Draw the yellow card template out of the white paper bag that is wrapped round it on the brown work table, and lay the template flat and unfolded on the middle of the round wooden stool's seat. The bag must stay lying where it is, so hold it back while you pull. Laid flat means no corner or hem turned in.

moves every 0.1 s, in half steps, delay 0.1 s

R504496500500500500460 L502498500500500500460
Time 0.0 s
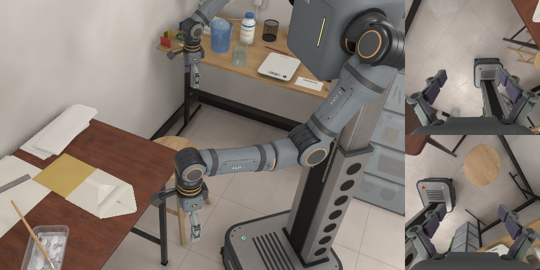C542 R496741604500600500468500595106e553633633 L498736424500600500468500595106e575684449

R476492506501504508460 L488494503500504504460
R433488516500508520460 L467486511503508510460
R398482525501514532500 L447480517505512516500
R380482528499516536460 L439476519506514518460
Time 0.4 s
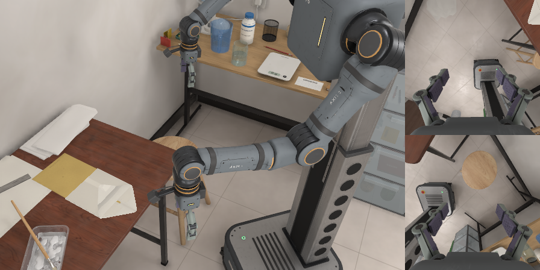C542 R487740606491600500472497596088e555638633 L493734425496600502472497596088e573683450

R376480525499518538460 L437474519504514518460
R373480519499520538466 L440472521504514518460
R374480509499522538500 L440470523504514518460
R373480497497522536500 L442470521504514518460
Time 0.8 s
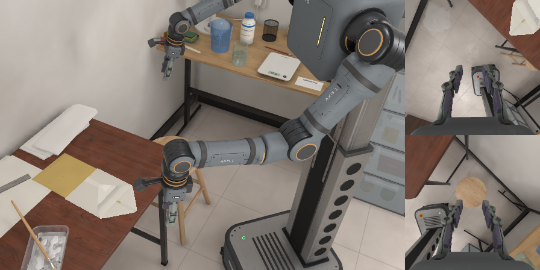C542 R467737610472596501483494598040e556648629 L483730429487599504480493598037e569681450

R376482479495520533500 L442468521504514518470
R378482462494518529500 L442466523504514518500
R387482444494514525500 L444466525502514518500
R396480429494510523500 L446464525502514518500
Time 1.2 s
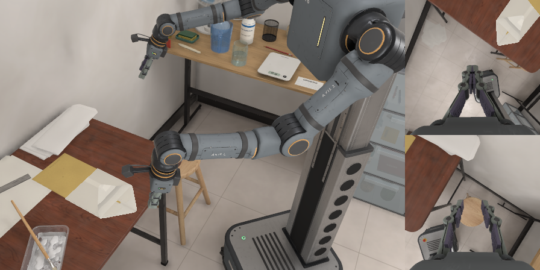C542 R442734606455589502497496600040e548667613 L471724434476597508491489599000e562676452

R404478416494508519500 L448462525502514518500
R412474409493506515500 L448460525502512518500
R417468403493502513500 L450460524502512518500
R425464398493500511500 L450460524502512518500
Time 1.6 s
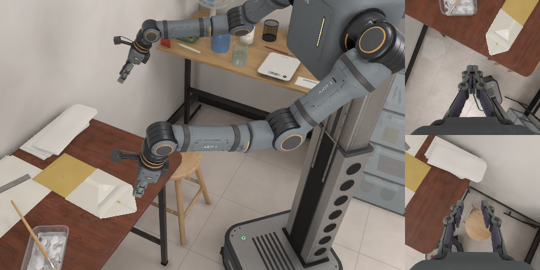C542 R426731591447585500501500600040e537674597 L461718438467594511500488599000e558673453

R431460396495496510500 L450458526501514516500
R437456395495496508500 L452458528501514516500
R443452395497494508500 L452454528500514518500
R447448392497494508500 L454456528500512518500
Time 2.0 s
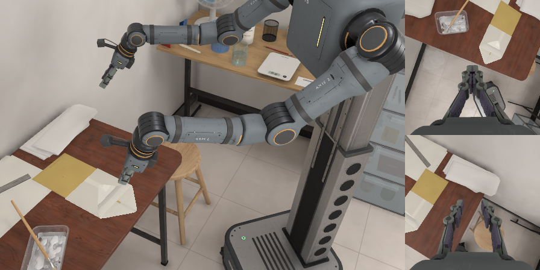C542 R415725575443582497499503600040e530674586 L452712443460591514508488599000e555670454

R451444392497492508500 L454452530500512518500
R455438393497492508500 L456454530501512516500
R459436395499490506500 L458452528500512518500
R465434395499490506500 L460452530500512518500
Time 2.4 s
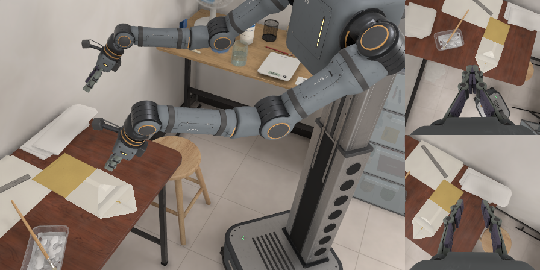C542 R405716556440579492494505600040e522671572 L444704448452586517517489598000e551666455

R469430394499490508500 L461450531500512518500
R473428396501490508500 L461448531499512516500
R475424398501488508500 L463448531499512516500
R479422397501488508500 L465448531498512518500
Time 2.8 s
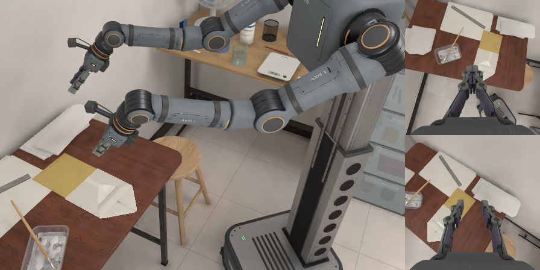C542 R398702535437577488487504599040e514664558 L435694454444580521526493596000e547661457

R483420399503488508500 L467448531498510518500
R487418401503488508500 L467446531498510518500
R489414401503486510500 L469446533499510516500
R494414402503486510500 L469444533497512516500
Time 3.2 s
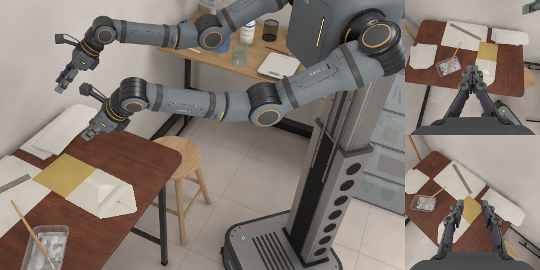C542 R394688517434574484479502598040e511656548 L428685460437574524533497594000e544657459

R497430424503490508500 L478456526497508514500
R502458458502494504500 L489472515
R505484486 L501490506500502504500
hold
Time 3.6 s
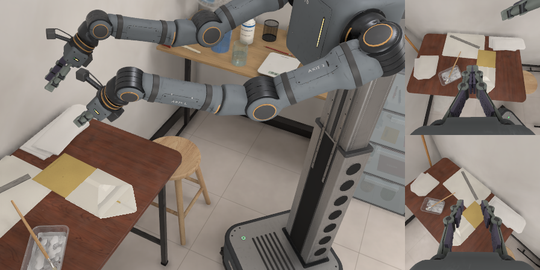C542 R394680507433572482474500597040e509651543 L425680463434571525536500593000e542654460

hold
hold
hold
hold
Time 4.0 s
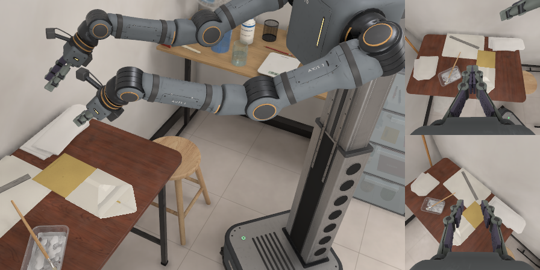C542 R393680507433572482474500597040e509651542 L425680464434571526537500593000e542654460

R508496501 L508496499
R510496501
L508496499
hold
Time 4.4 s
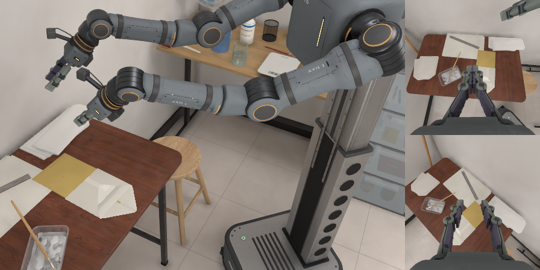C542 R394680508433572482474500597040e510652543 L425680463434571526537500593000e543655460

hold
R504496500
hold
R504498500 L504500500
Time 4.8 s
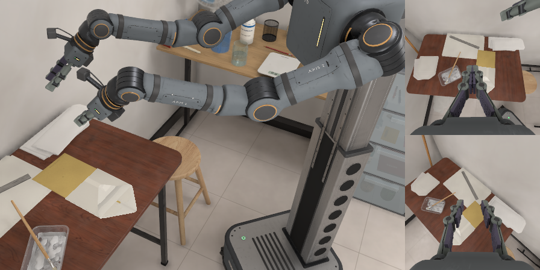C542 R394680508433572482474500597040e510652543 L425680463434571526537500593000e543655460

R504504502e496500498 L504504500e496500496
R504512502e496508498 L504512500e496508496
R504522502e496518498 L504522500e496518496
R504530500e496524498 L504530500e496524496
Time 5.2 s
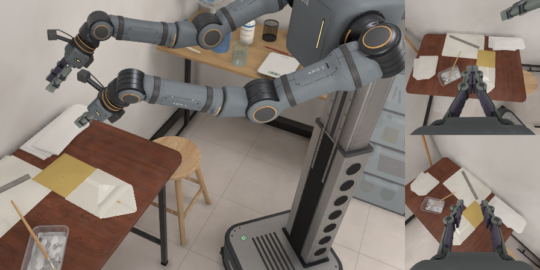C542 R394682508433572482474500597040e510654543 L425682463434571526537500593000e543657460

R504538500e496532498 L504538500e496534496
R504546500e496540498 L504546500e496540496
R506552499e498546498 L504552500e496546496
R504558500e498548498 L504558500e498548496
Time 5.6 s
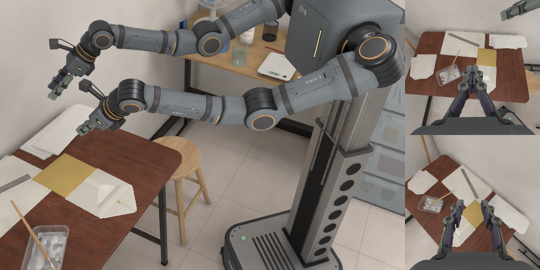C542 R394690508433572482474500597040e510662543 L425691463434571526537500593000e543665460

R504562500e498548498 L504562500e498548496
R504556500e498546498 L504558500e498548496
R506552499e498546498 L504554500e496546496
R506548499e496544498 L506550499e496544496
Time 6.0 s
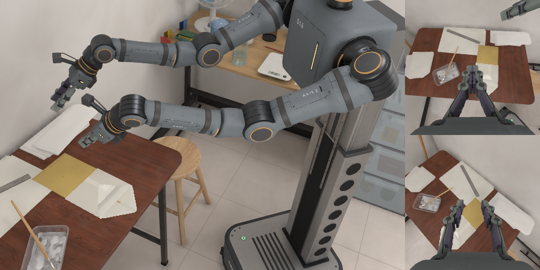C542 R394701508433572482474500597040e510672543 L425702463434571526537500593000e543675460

R506546499e496542498 L506546499e496542496
R504546500e496540498 L504546500e496542496
R504548500e496542498 L504546500e496542496
R504548502e496542498 L504546500e496542496
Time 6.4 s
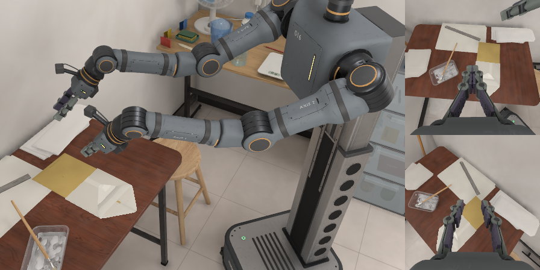C542 R394709507433572482474500597040e510679543 L425709463434571526537500593000e543682460

R504546502e496542498 L504546500e496542496
R504546502e496542498 L504548500e496542496
R504546500e496542498 L504548500e496542496
R504546500e496542498 L504546500e496542496
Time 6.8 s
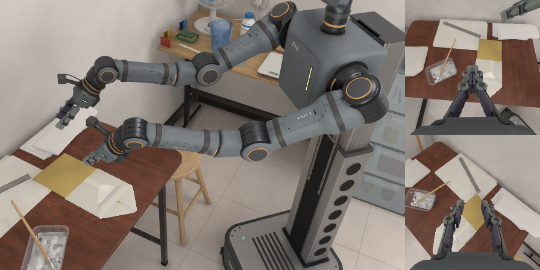C542 R394719508433572482474500597040e510690543 L425719463434571526537500593000e543693460

R504544500e496542498 L504544500e496542496
R504544500e496542498 L504544500e496542496
R504548500e496542498 L504548502e496544496
R504548500e496542498 L504550502e496544496
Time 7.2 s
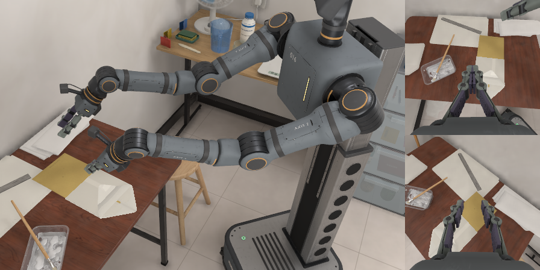C542 R394728508433572482474500597040e510699543 L425728463434571526537500593000e543702460

R504548500e496542498 L504548502e496544496
R504546500e496542498 L504546500e496542496
R504544500e496542498 L504544500e496542496
R504546500e496544498 L504548500e496542496
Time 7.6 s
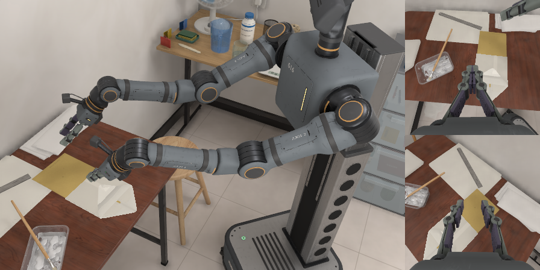C542 R394737507433572482474500597040e510708543 L425737464434571526537500593000e543711460

R504548502e496544498 L504550500e496544496
R504548502e496544498 L504548500e496544496
R504548502e496544498 L504548500e496544496
R504548500e496544498 L504548500e496544496
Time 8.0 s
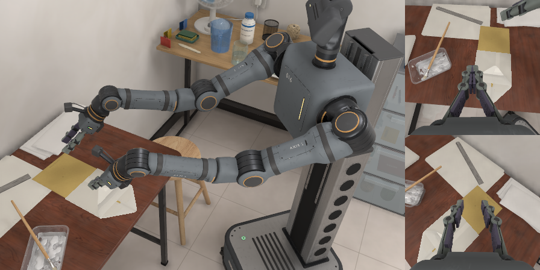C542 R394745508433572482474500597040e510714543 L425745463434571526537500593000e543717460

R504548500e496544498 L504548500e496544496
R504546500e496542498 L504546500e496544496
R502544500e496542498 L504544500e496542496
R502544500e496542498 L504546500e496542496
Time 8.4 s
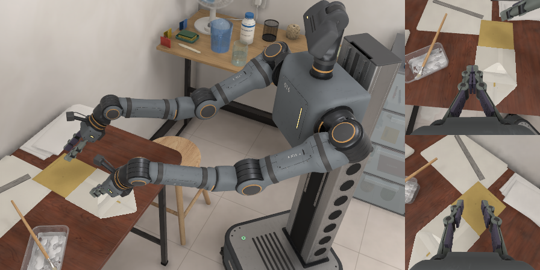C542 R394754508433572482474500597040e510723543 L425754463434571526537500593000e543727460

R504548500e496544498 L502550500e496544496
R504550500e498546498 L502550500e496544496
R504548500e498546498 L502548500e496544496
R504548500e498546498 L504548500e498546496
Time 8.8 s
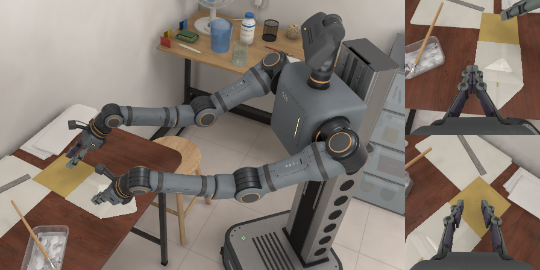C542 R394764507433572482474500597040e510735543 L425764463434571526537500593000e543738460

R504544502e496544498 L504546500e498546498
R504540502e496542498 L504540500e496544498
R502532502e496538498 L504532500e496538496
R502524500e496528498 L504524500e496528496
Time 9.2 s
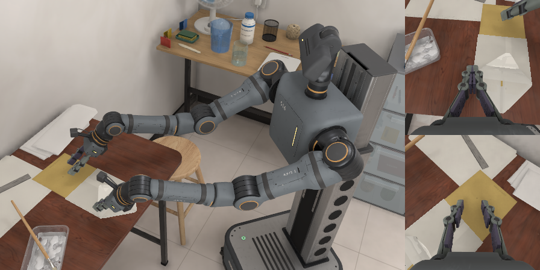C542 R394771508433572482474500597040e510741543 L425771463434571526537500593000e543744460

R502516500e496516498 L504516500e496516496
R504508500 L502508500
hold
hold
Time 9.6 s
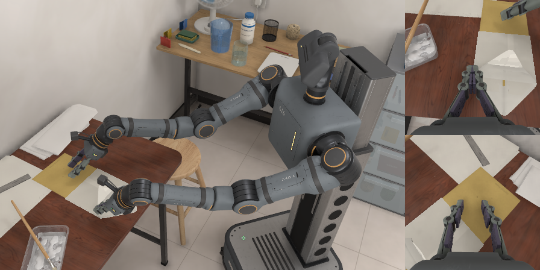C542 R394774508433572482474500597040e509746543 L425774463434571526537500593000e542749460

hold
R501520492 L503514494
R501536486500502500500 L503528488
R501542486 L501532488
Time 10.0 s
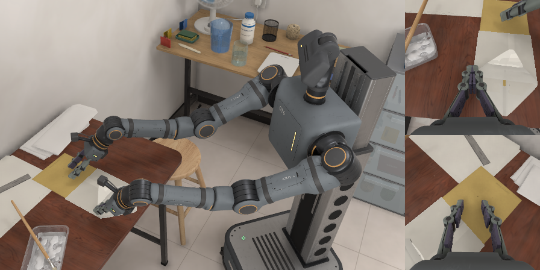C542 R394777507433572482474500597040e509746542 L425776463434570526537500593000e543749459

R503532492 L501526492
hold
R506506501
hold
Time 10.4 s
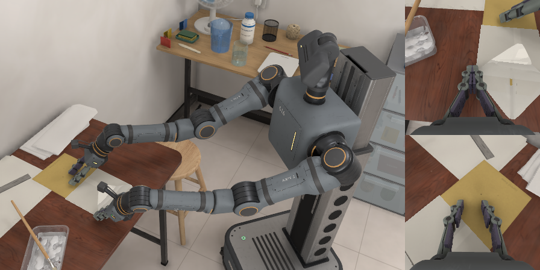C542 R394781506433572483475500597040e510746541 L425780462434570526537500593000e543750458

L504500500
hold
hold
hold
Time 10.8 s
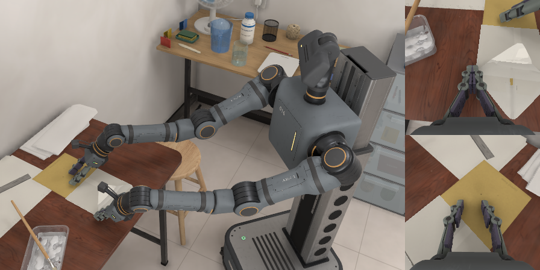C542 R394781506433572483475500597040e510746541 L425780461434571526537500593000e543750458

R504504504500502500500
R513504515500516496500
R523504530501530490500
R532506541501540486500
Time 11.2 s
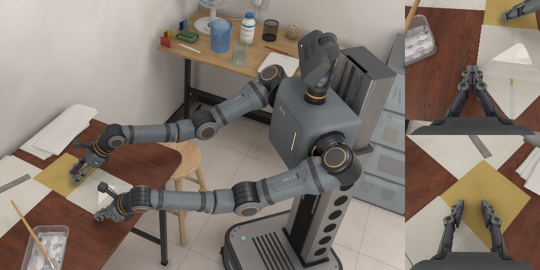C542 R395781507432572486480500598040e510747541 L425780461434571526537500593000e543750458

R536506545501544486500
R538506545501546484500
R542506541501546484500
R543506538499546484500
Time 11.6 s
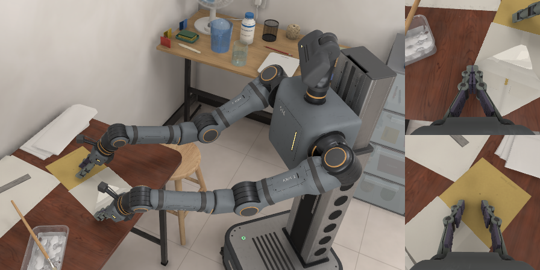C542 R400781514437577503505501600040e512749540 L425780462434570526537500593000e543750458

R547508536499546484500
R549508534497546484500
R551508530497546484500
R552506526495546484500
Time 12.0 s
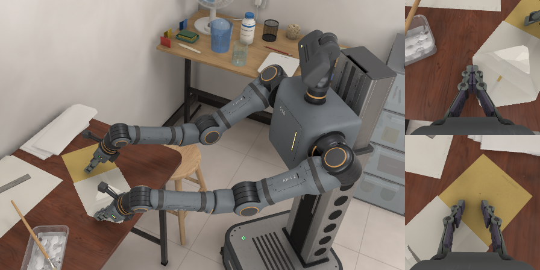C542 R408781520446582517532501595040e513750538 L425780461434570526537500593000e543750458

R554506523495546484500
R556506519495546484500
R558506517493546487500
R559506513493546487500
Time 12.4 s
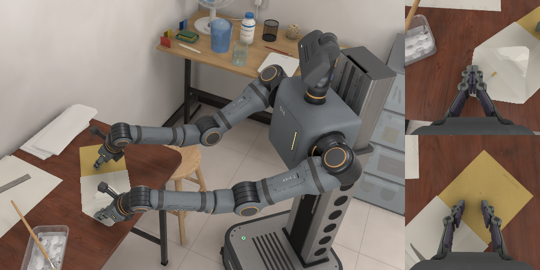C542 R418781524461587528559501580040e514750537 L425780461434570526537500593000e543750458

R555506509491542489500
R541506507493530491500
hold
hold
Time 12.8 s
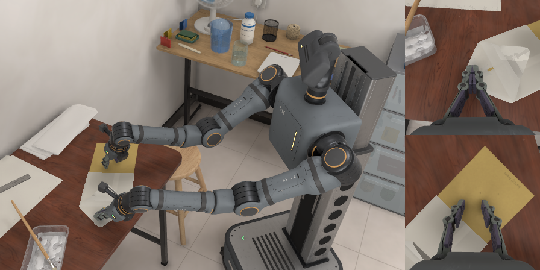C542 R425781525470590531574501567040e515751536 L425780461434570526537500593000e543750458

hold
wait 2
L500500500500498498500
hold
hold
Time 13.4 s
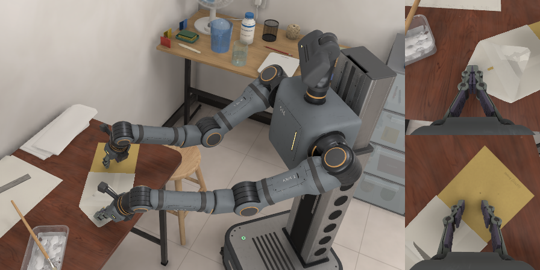C542 R425781525471590531574501567040e515751536 L425780461434571526536500593000e543749458

hold
L502500500
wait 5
L502500500
hold
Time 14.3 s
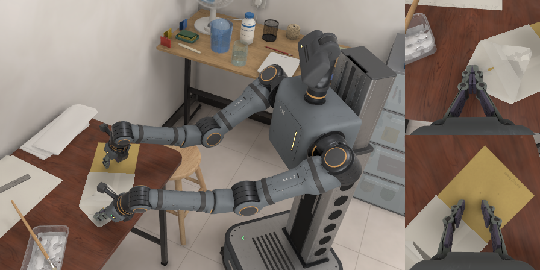C542 R425781525471590531574501567040e515751536 L425781461434571525536500593000e543749458

hold
L502500502
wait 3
R504504500
L502500500
R504502502
R504502506
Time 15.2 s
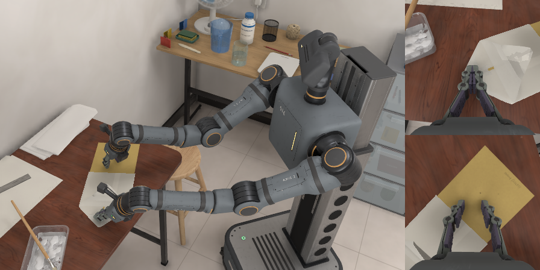C542 R425781525471590531574501567040e515751536 L425781462434571525536500593000e543749458

R505502514
R504502526 L504500500
R505502540
R505502554
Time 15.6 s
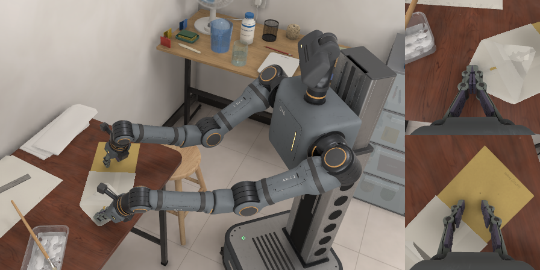C542 R425781527471591531574501567040e515753538 L425781461434571525536500593000e543750458

R506502568
R505502580 L502500502
R506502588
R506502592
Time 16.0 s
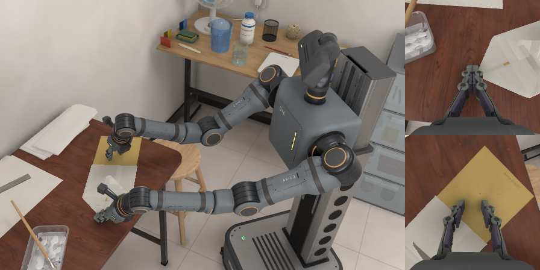C542 R426781539471591531574501567040e516757546 L425782461434571525536500593000e543750458

R506502594
R506502596 L502500500
R506502596
R506502594 L502500500
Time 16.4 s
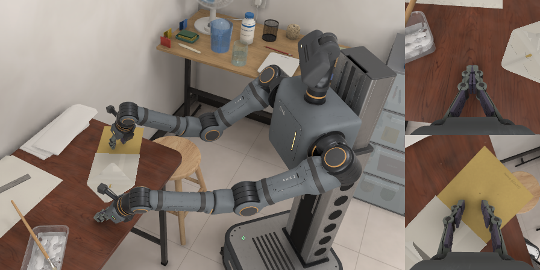C542 R427781555471591531574501567040e516761558 L425782461434571525536500593000e543750458

R508502588
R507502580
R506502570 L502502500
R505502558
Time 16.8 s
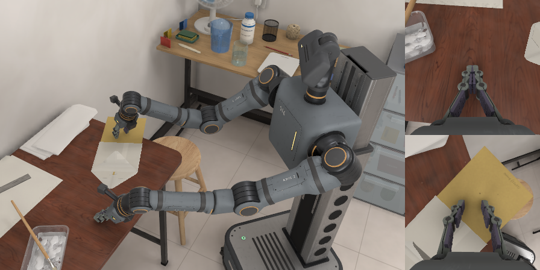C542 R428781569471591531574501567040e517762569 L425782461434571525536500593000e543750458

R504502544 L502500500
R502502528
hold
hold
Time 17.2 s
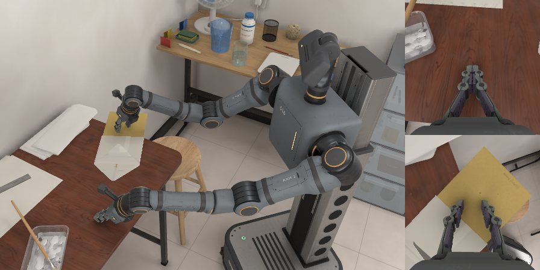C542 R428781576471591531574501567040e518761574 L425782461434571525536500593000e543750458

hold
L502488500
L502480500
L502478500
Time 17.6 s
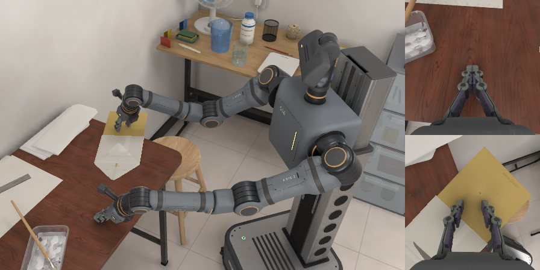C542 R428781576471591531574501567040e518761574 L425781461435571525536500593000e543750458

hold
hold
hold
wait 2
L500498500
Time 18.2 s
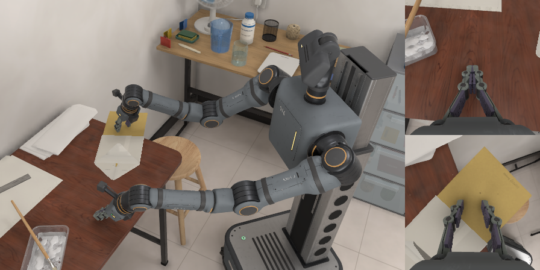C542 R428781576471591531574501567040e518761574 L425779461434571525536500593000e543749458

hold
hold
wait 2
R502502496
R501502486
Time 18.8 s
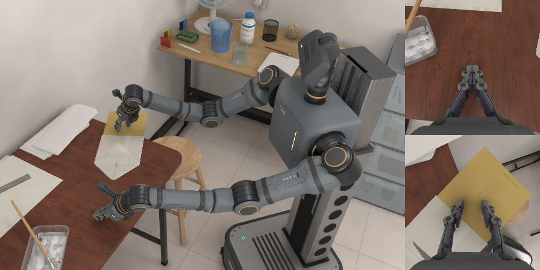C542 R428781576471591531574501567040e518761574 L425779461434571525536500593000e542749458

R501502470
R500502454 L502498500
R501502438
R498502426
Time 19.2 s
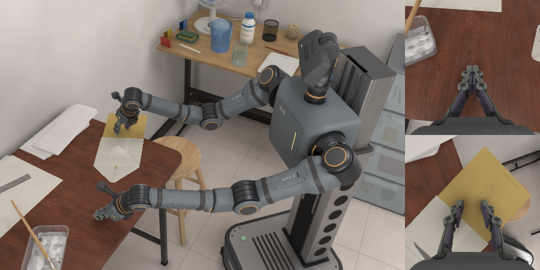C542 R428781571471590531574500567040e517762571 L425779462434571525536500593000e542749458

R499502416
R498502410
R498502406
R498502406
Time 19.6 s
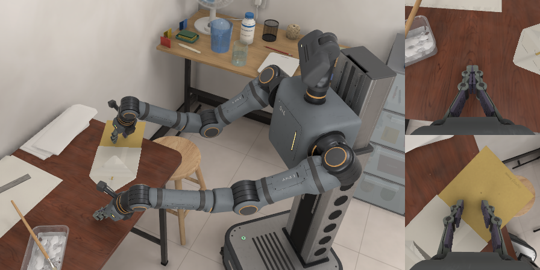C542 R427781555472590532574500567040e516760556 L425779462434571525536500593000e542749458

R498502406
R498502406
R498502410
R499502414
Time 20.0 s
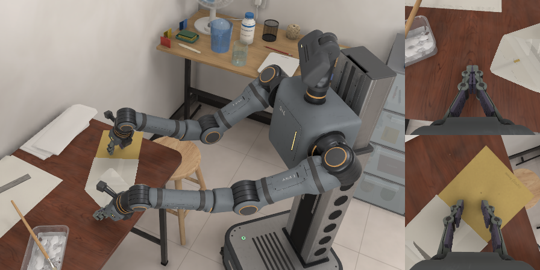C542 R426781539472590532574500567040e515756545 L425779462434571525536500593000e542749458

R498502426
R498502436
R500502452
R501502464
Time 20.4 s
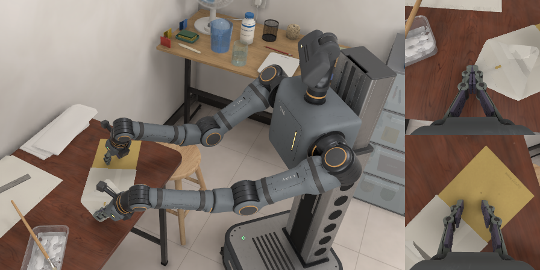C542 R426781528472590532574500567040e515753539 L425779461434571525536500593000e542749458

hold
R501502490
hold
hold
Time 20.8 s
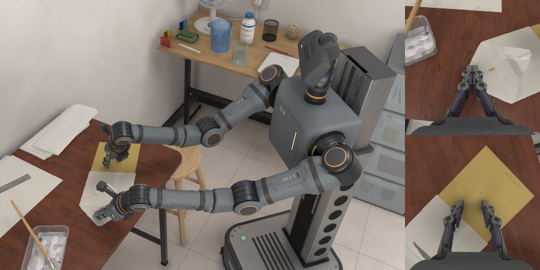C542 R425781525472590532574500567040e515751536 L425779462434571525536500593000e542749458

hold
L506508499
L510516501
L510516501
hold
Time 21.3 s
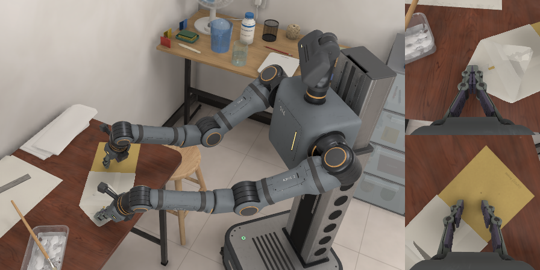C542 R425781525472590532574500567040e515751536 L426781462434571525536500593000e543750459

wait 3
L502500500
L502502500
hold
hold
L502504500
hold
hold
R502502500
R503502508
R501502516
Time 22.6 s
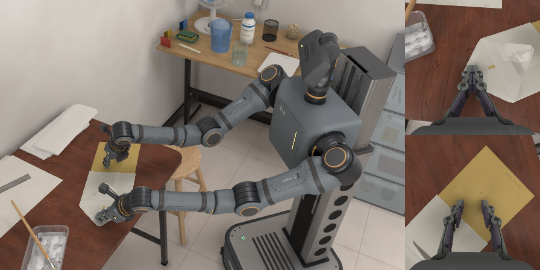C542 R425781525471590532574500567040e515751536 L426782462434571525536500593000e543751459

R503502532
R502502546
R503502562
R502502574
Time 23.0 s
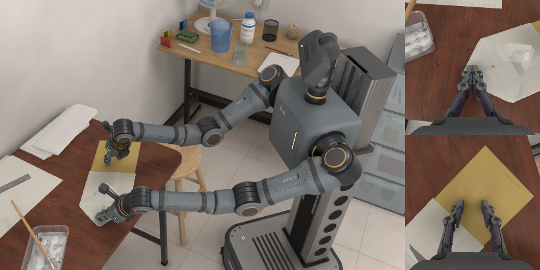C542 R426781530471591531574500567040e515754540 L426782462434571525536500593000e543751459

R503502584
R504502590
R504502592
R504502594
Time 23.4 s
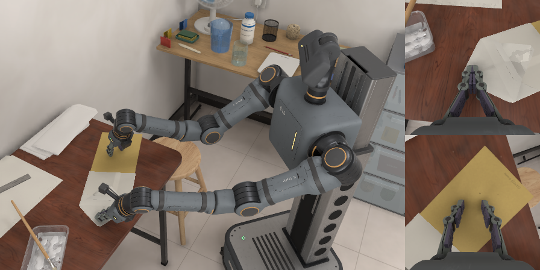C542 R426781545471591531574501567040e516758550 L426782462434571525536500593000e543751459

R504502594
R506502594
R504502590
R503502586
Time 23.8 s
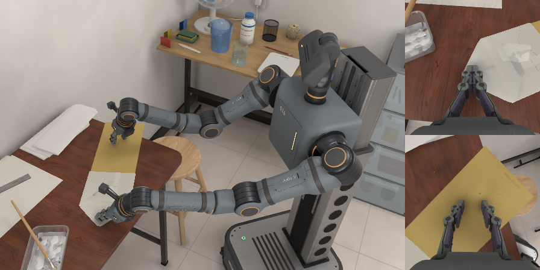C542 R427781561471591531574501567040e516761562 L426782462434571525536500593000e543751459

R503502576
R503502564
R504502550
R503502536
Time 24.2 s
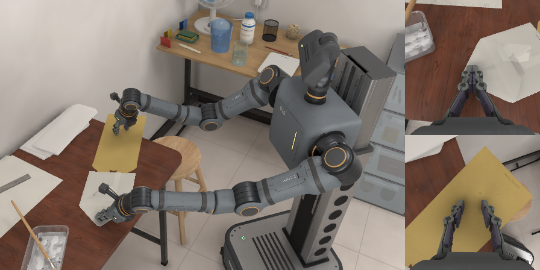C542 R427781572471591531574501567040e517761570 L426782462434571525536500593000e543751459

R502502522
hold
R502502504
hold
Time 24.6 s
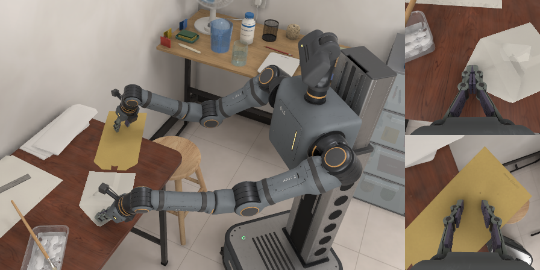C542 R427781577471591531574501567040e517761574 L426782462434571525536500593000e543751459

hold
R500472476 L512482501500500500540
R499446446502496498506 L524460502
R494442410502488500500 L534442497
R497460390502478500515 L539438489502500500500
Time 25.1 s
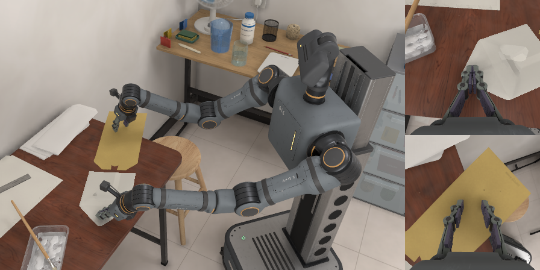C542 R426775569471591531572500569040e515759567 L429777462434571525536500593009e545753460

R498484378500472500500 L541442482
R499496374500466500519 L542446476504498500500
R501500373500464500500 L545452468
R505502373500464500515 L547458464
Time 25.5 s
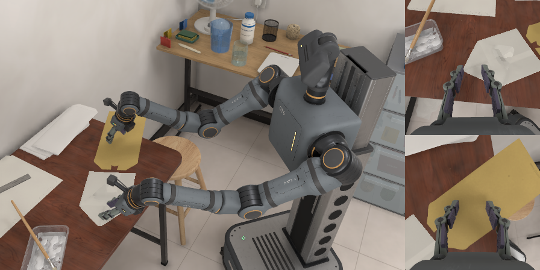C542 R426774547466591525558499582065e515758553 L436767458434571526535499594040e548757459

R509500375500464500500 L549462460502498500500
R511500375500462502517 L549466458
R513498374500462502500 L548468456
R513498374500462504518 L550472456
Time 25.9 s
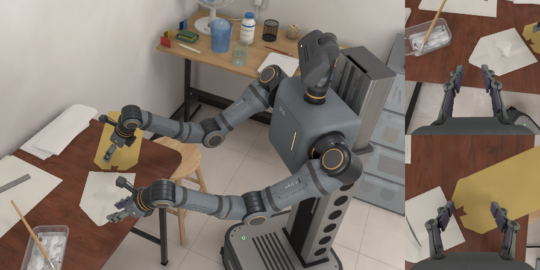C542 R427774525461590517538499593087e518758540 L444761451434570525534498594040e551760455

R513498374500462504500 L552476455
R511498377501460506514 L552478455
R501498377501460510500 L555480457498502500500
R490504384501464514500 L555480457
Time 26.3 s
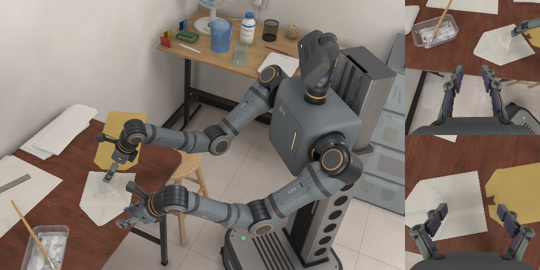C542 R428774502455589508515499599106e522755529 L453758443434570525534498594040e554764449

R476538412499476512500 L555482459496504500500
R469568446499488508500 L553484461496504498500
R476564478 L538488475
hold
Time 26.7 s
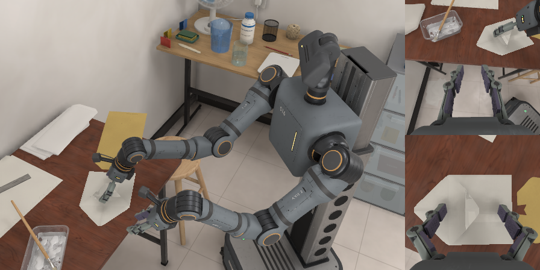C542 R424781490450587504504498600106e523752525 L461755436434571525535500594040e558766443

L508498497500502500500
hold
hold
hold
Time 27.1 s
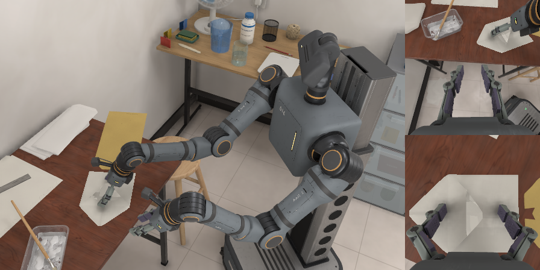C542 R423784490450586503504499600106e522752525 L462755435434571526536500593040e559766441

hold
R498498504
hold
R498498502
R500498502
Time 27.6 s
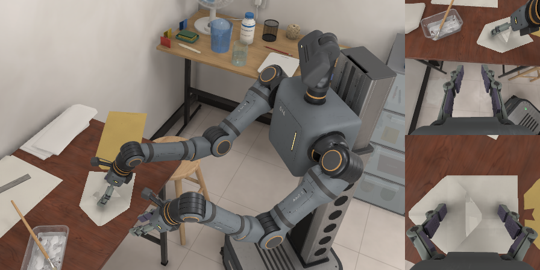C542 R423784490450586503504499600106e522752526 L462755435434571526536500593040e559766441

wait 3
R504500500500496498500
R508502497498494498500
R508504497
R506506499
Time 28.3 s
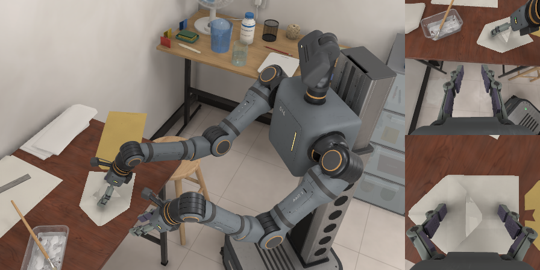C542 R423784490450587502502499600106e522752526 L462755435434571526536500593040e559766441

R504504500
R502504500
R502506502
R502506500500498500500 L500498502
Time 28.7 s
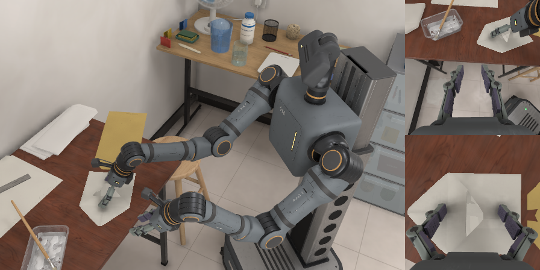C542 R423785489450587501501500600106e522753526 L462755435434571526536500593040e559766441

R501506492500486500500
R501504484500472500500
R498504478500462498500
R498504476500458498500
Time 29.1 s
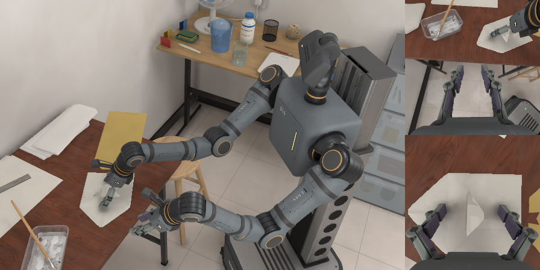C542 R423785488450586497494500600106e522753526 L462755435434571526536500593040e559766441

R498504476500456500500
R498504480500456500500
R501504486500456500500
R501504490500456500500
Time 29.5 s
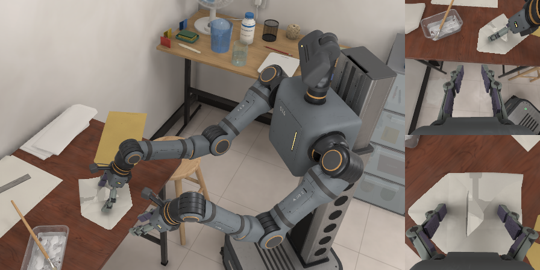C542 R422785484453587484466500594106e520753529 L462755435434571526536500593040e559766441

R501504494500456500500
R500504500500456500500
R500504504500456500500
R501504510500456500500
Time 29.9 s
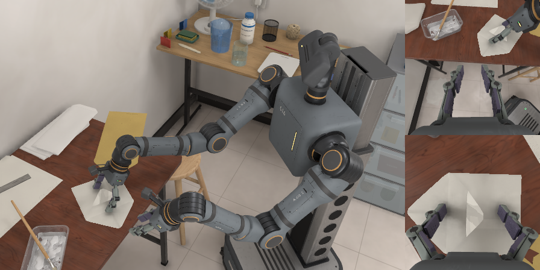C542 R422785482459587472443500582106e518752532 L462755435434571526536500593040e559766441

R501504514500456500500
R502504518500456500500
R502504522500456500500
R502504522500458500500
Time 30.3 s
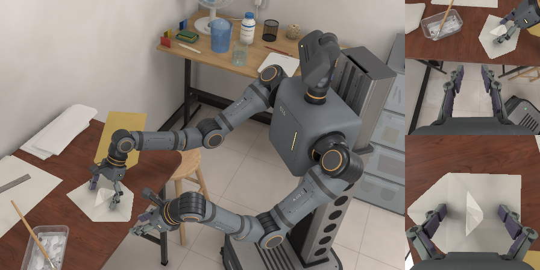C542 R422785484468586462423500564106e514751537 L462755435434571526536500593040e559766441

R504504518502470500500
hold
L502498500
R502504504500498500500
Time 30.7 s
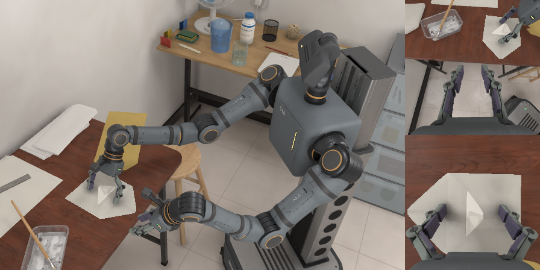C542 R422785486474587457414500551106e512749539 L462755436434571526536500593040e559766441

hold
hold
R507458511
R506418524500502502497
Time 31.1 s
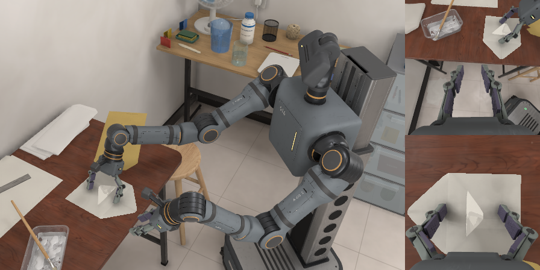C542 R422785486475587457414500550106e512749539 L462755435434571526536500593040e559766441

R489390541499510514500
R469398559500520526495
R455426584505528538500
R451454607510534541496
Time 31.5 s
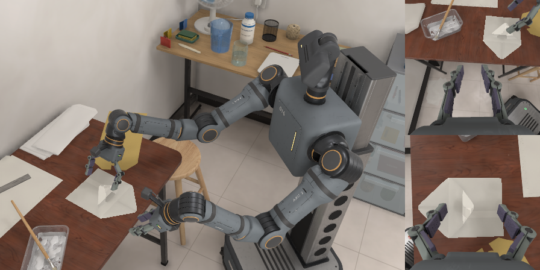C542 R421770492466584458417494555101e512750541 L462755435434571526536500593040e559766441

R458480622516538543500
R469494631522538540495
R485504634525538538500
R496508637527536536495
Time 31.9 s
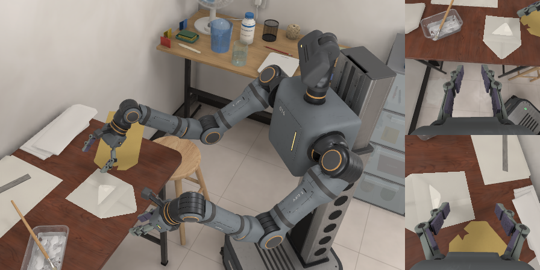C542 R412765515437574478437467571092e519762550 L462755435434571526536500593040e559766441

R508510636529534536500
R516510635533532533495
R530508634535530533500
R539506631539526533494
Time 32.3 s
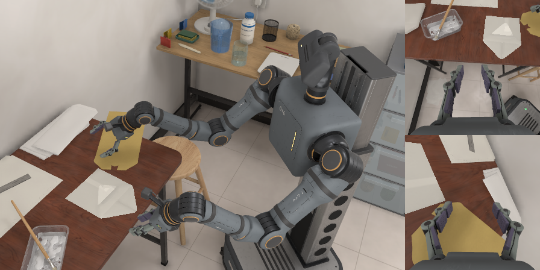C542 R414767539421561504461444573083e529772560 L462755435434571526536500593040e559766441

R551502628541524533500
R561500623545522532493
R572496614547518532500
R581494605551514530492
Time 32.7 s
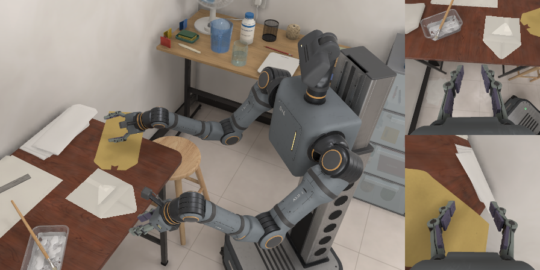C542 R423768561413540528484422560071e543780573 L462755436434571526536500593040e559766441

R594496594555508529500
R604500583559502527490
R612512567560492521500
R613526551559486513490
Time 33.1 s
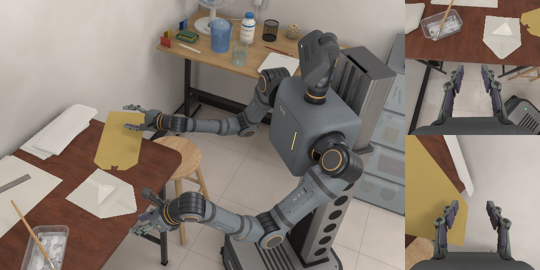C542 R437768576410516540499407536059e558781587 L462755436434571526536500593040e559766441

R608550537551480504500
R597568536542478496494
R577578552528478494500
R555578576518480494495
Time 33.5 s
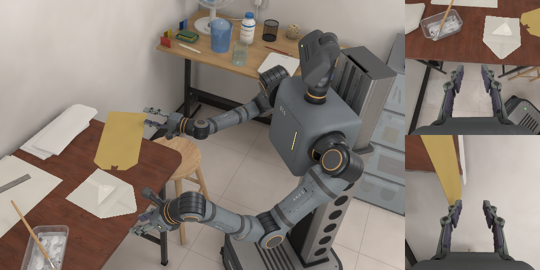C542 R457777584405501530500400502045e579765616 L462755436434571526536500593040e559766441

R527566598506476499500
R507550606498472502500
R497526577494478503500
R495508539
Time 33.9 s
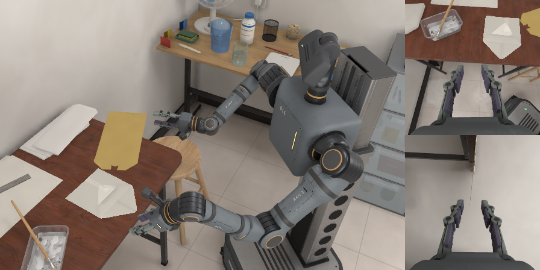C542 R462789601401500514499400499040e566735634 L462755436434571526536500593040e559766441

hold
hold
hold
hold
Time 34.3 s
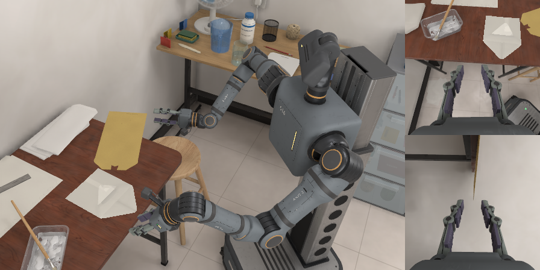C542 R462789603401500512500400500040e564733634 L462755435434571526536500593040e559766441

hold
hold
R504496498
hold
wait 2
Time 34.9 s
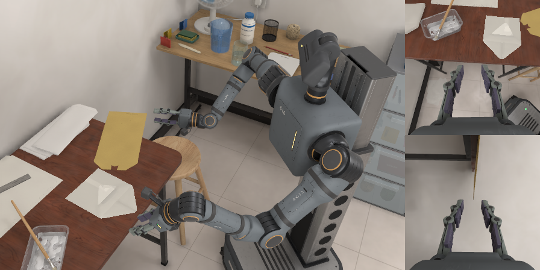C542 R462789603401500512500400500040e564733634 L462755436434571526536500593040e559766441

R478494502500498502496
R454494504500498502492
R436494505
R434494504502498500489
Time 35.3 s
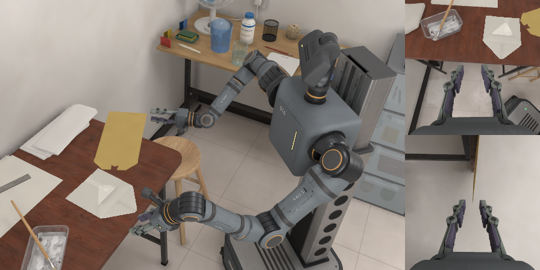C542 R457789604401500512501400500032e566737633 L462755436434571526536500593040e559766441

R442494503
R454496502
R474498502
R490498501
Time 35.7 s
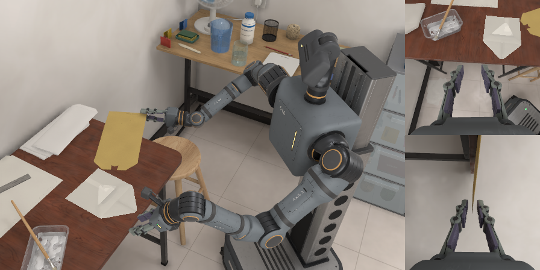C542 R446788604401500511500400499021e567748628 L462755436434571526536500593040e559766441

hold
R502496500500500500479
hold
hold
hold
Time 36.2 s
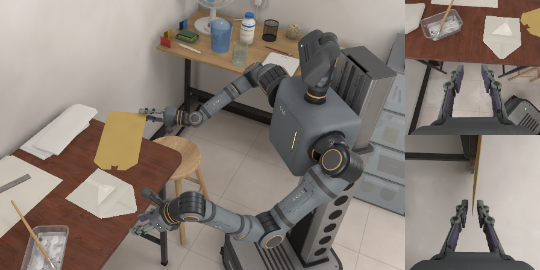C542 R446789605401500511500400499020e567748628 L462755436434571526536500593040e559766441

hold
hold
hold
hold
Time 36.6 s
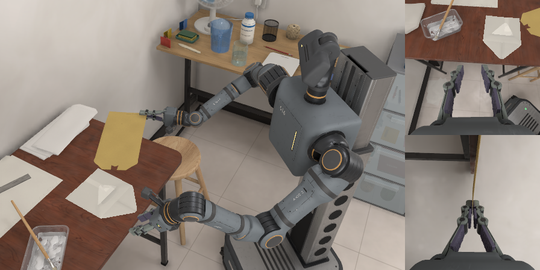C542 R446789605401500511500400499001e567748628 L462755436434571526536500593040e559766441

hold
hold
R522474500489508507500
R546456502479518514500
R568446502473526518500
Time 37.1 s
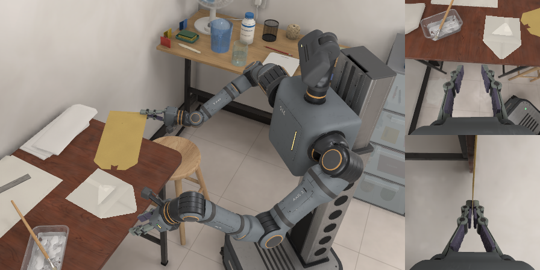C542 R449785605401498515503400505001e566745630 L462755436434571526536500593040e559766441

R579450505471530519500
R585456509473532518500
R590460514475534516500
R590462524481538518500
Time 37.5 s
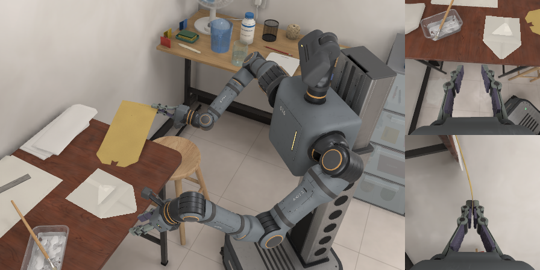C542 R463778606406492534515403519001e565737633 L462755436434571526536500593040e559766441

R585462535487540517500
R578464545494542519500
R571466550502542520500
R572476548506544518500
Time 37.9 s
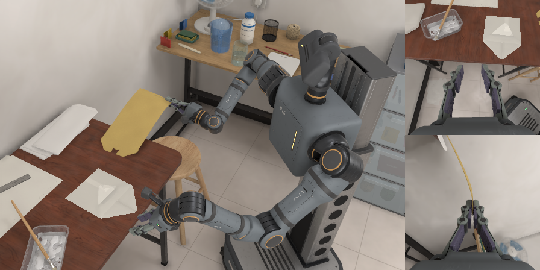C542 R475773611416487553528406520001e566736633 L462755436434571526536500593040e559766441

R576484544507544515500
R581492533507544511500
R582498525507544509500
R584504515504544506500
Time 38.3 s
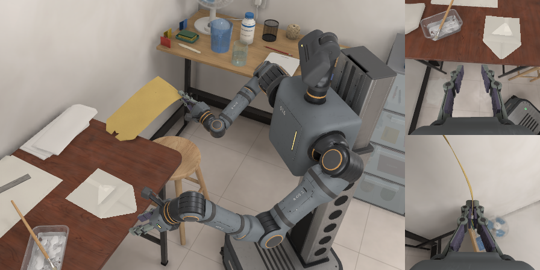C542 R490771619437478574539408506001e581751626 L462755436434571526536500593040e559766441

R583508505504544502500
R582512495500544500500
R579516487498544498500
R576518477496544496500
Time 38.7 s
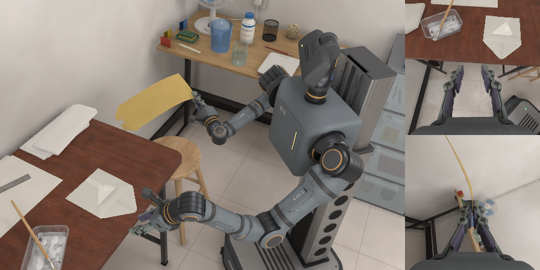C542 R504773619459477588539408495001e593765612 L462755436434571526536500593040e559766441

R571518468494544495500
R562520456490542495500
R548524452486538495500
R518546454484528499500
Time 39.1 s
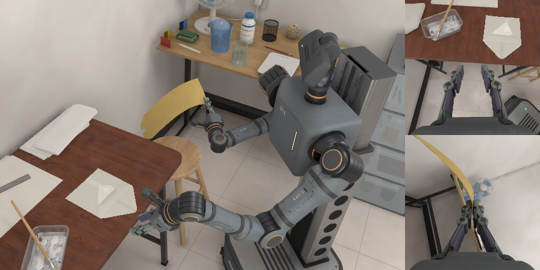C542 R514777613480483597534407491001e598774596 L462755436434571525536500593040e559766441

R491572463484518501500
R474598474488508499500
R475612484492502497500
R481618494494498495500
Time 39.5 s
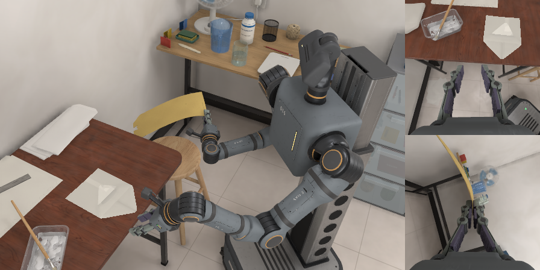C542 R513790607491491599533406494001e594782579 L462755435434571526536500593040e559766441

R490620499493496493500
R498620502491496493500
R504620504491496493500
R515620507489496493500
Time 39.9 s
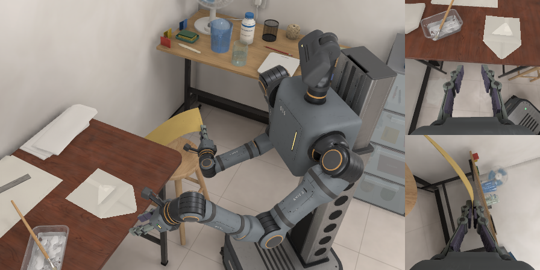C542 R511812606489494599529404497001e589784574 L462755435434571526536500593040e559766441

R521620510490498495500
R529618514486500495500
R533608513486500497500
R525572510
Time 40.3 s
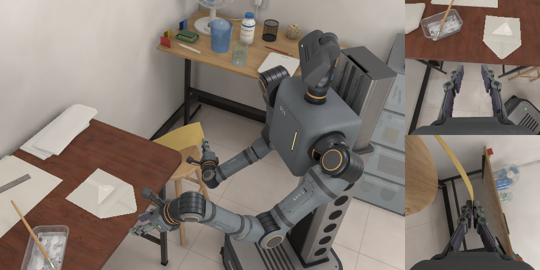C542 R515836609488501599525403504001e584786571 L462755435434571526536500593040e559766441

R514534505
R504508502
hold
hold
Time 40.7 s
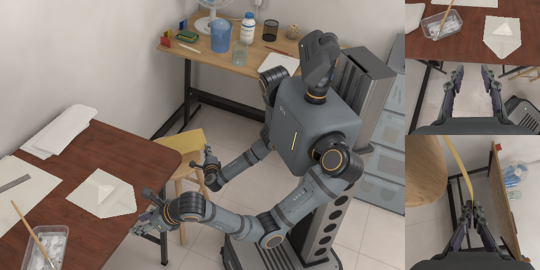C542 R517841609488504599525403506001e583786570 L462755435434571526536500593040e559766441

hold
hold
R500498500
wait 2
R500518500497500492500
R500538500495500484500
R500552500494498480500
R502556500494498478500
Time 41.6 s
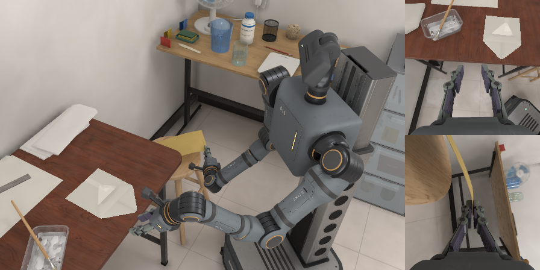C542 R517846609488506599518402508001e580786569 L462755435434571526536500593040e559766441

R502556500492496479500
R500552500492498479500
R500542500492498483500
R500530498495498484500
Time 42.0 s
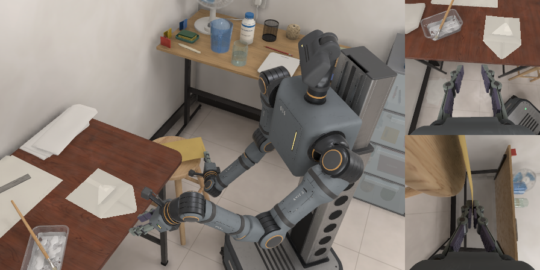C542 R517855609488510599507401511001e575787568 L462755435434571526536500593040e559766441

R502522498495498488500
R502518500497498490500
hold
R500504500500500496500
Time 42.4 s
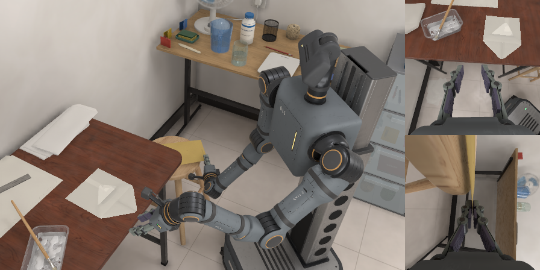C542 R517859609487513598499401513001e572787566 L462755435434571526536500593040e559766441

hold
hold
hold
R502498500498500500524
hold
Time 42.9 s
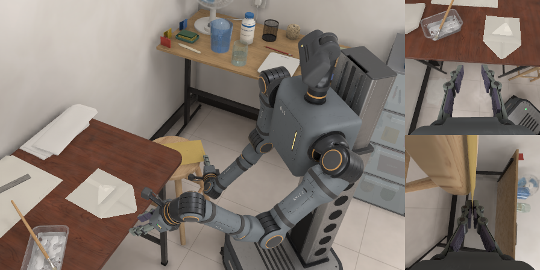C542 R517859609488514598498401514001e571787566 L462755435434571526536500593040e559766441

hold
hold
hold
hold
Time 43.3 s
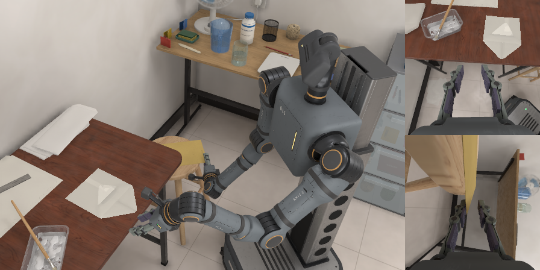C542 R517859609488515598498401514026e572787566 L462755435434571526536500593040e559766441

R505498492500500500514
R514498475
R526496452500500500529
R536490431
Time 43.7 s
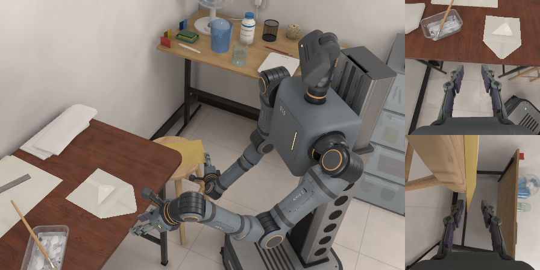C542 R519859605488515598498401515045e574787564 L462755436434571526536500593040e559766441

R536476425502500500525
R526460428
R514446435502500500511
R511438437
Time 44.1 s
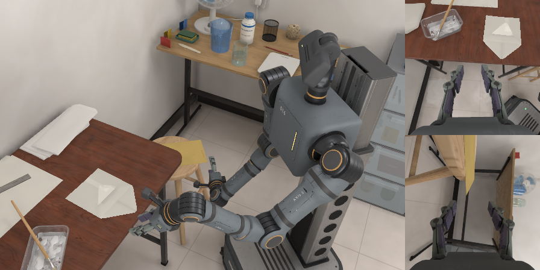C542 R523855594488514598498401514071e580786560 L462755435434571526536500593040e559766441

R508448451
R506466471
hold
hold
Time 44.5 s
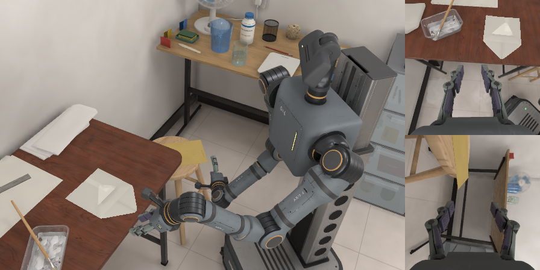C542 R524847586488514598498401514080e587785555 L462755435434571526536500593040e559766441

hold
hold
hold
hold
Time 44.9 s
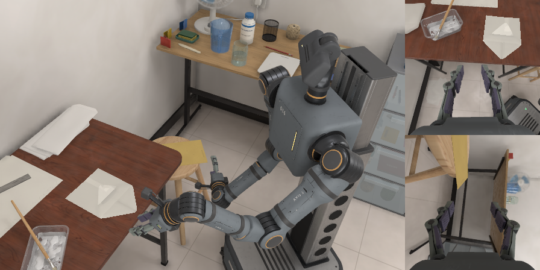C542 R524847586488514598498401514080e587785555 L462755435434571526536500593040e559766441

hold
hold
hold
hold
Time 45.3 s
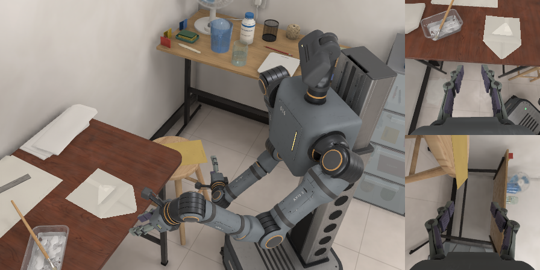C542 R524847586488514598498401514080e587785555 L462755435434571526536500593040e559766441

done
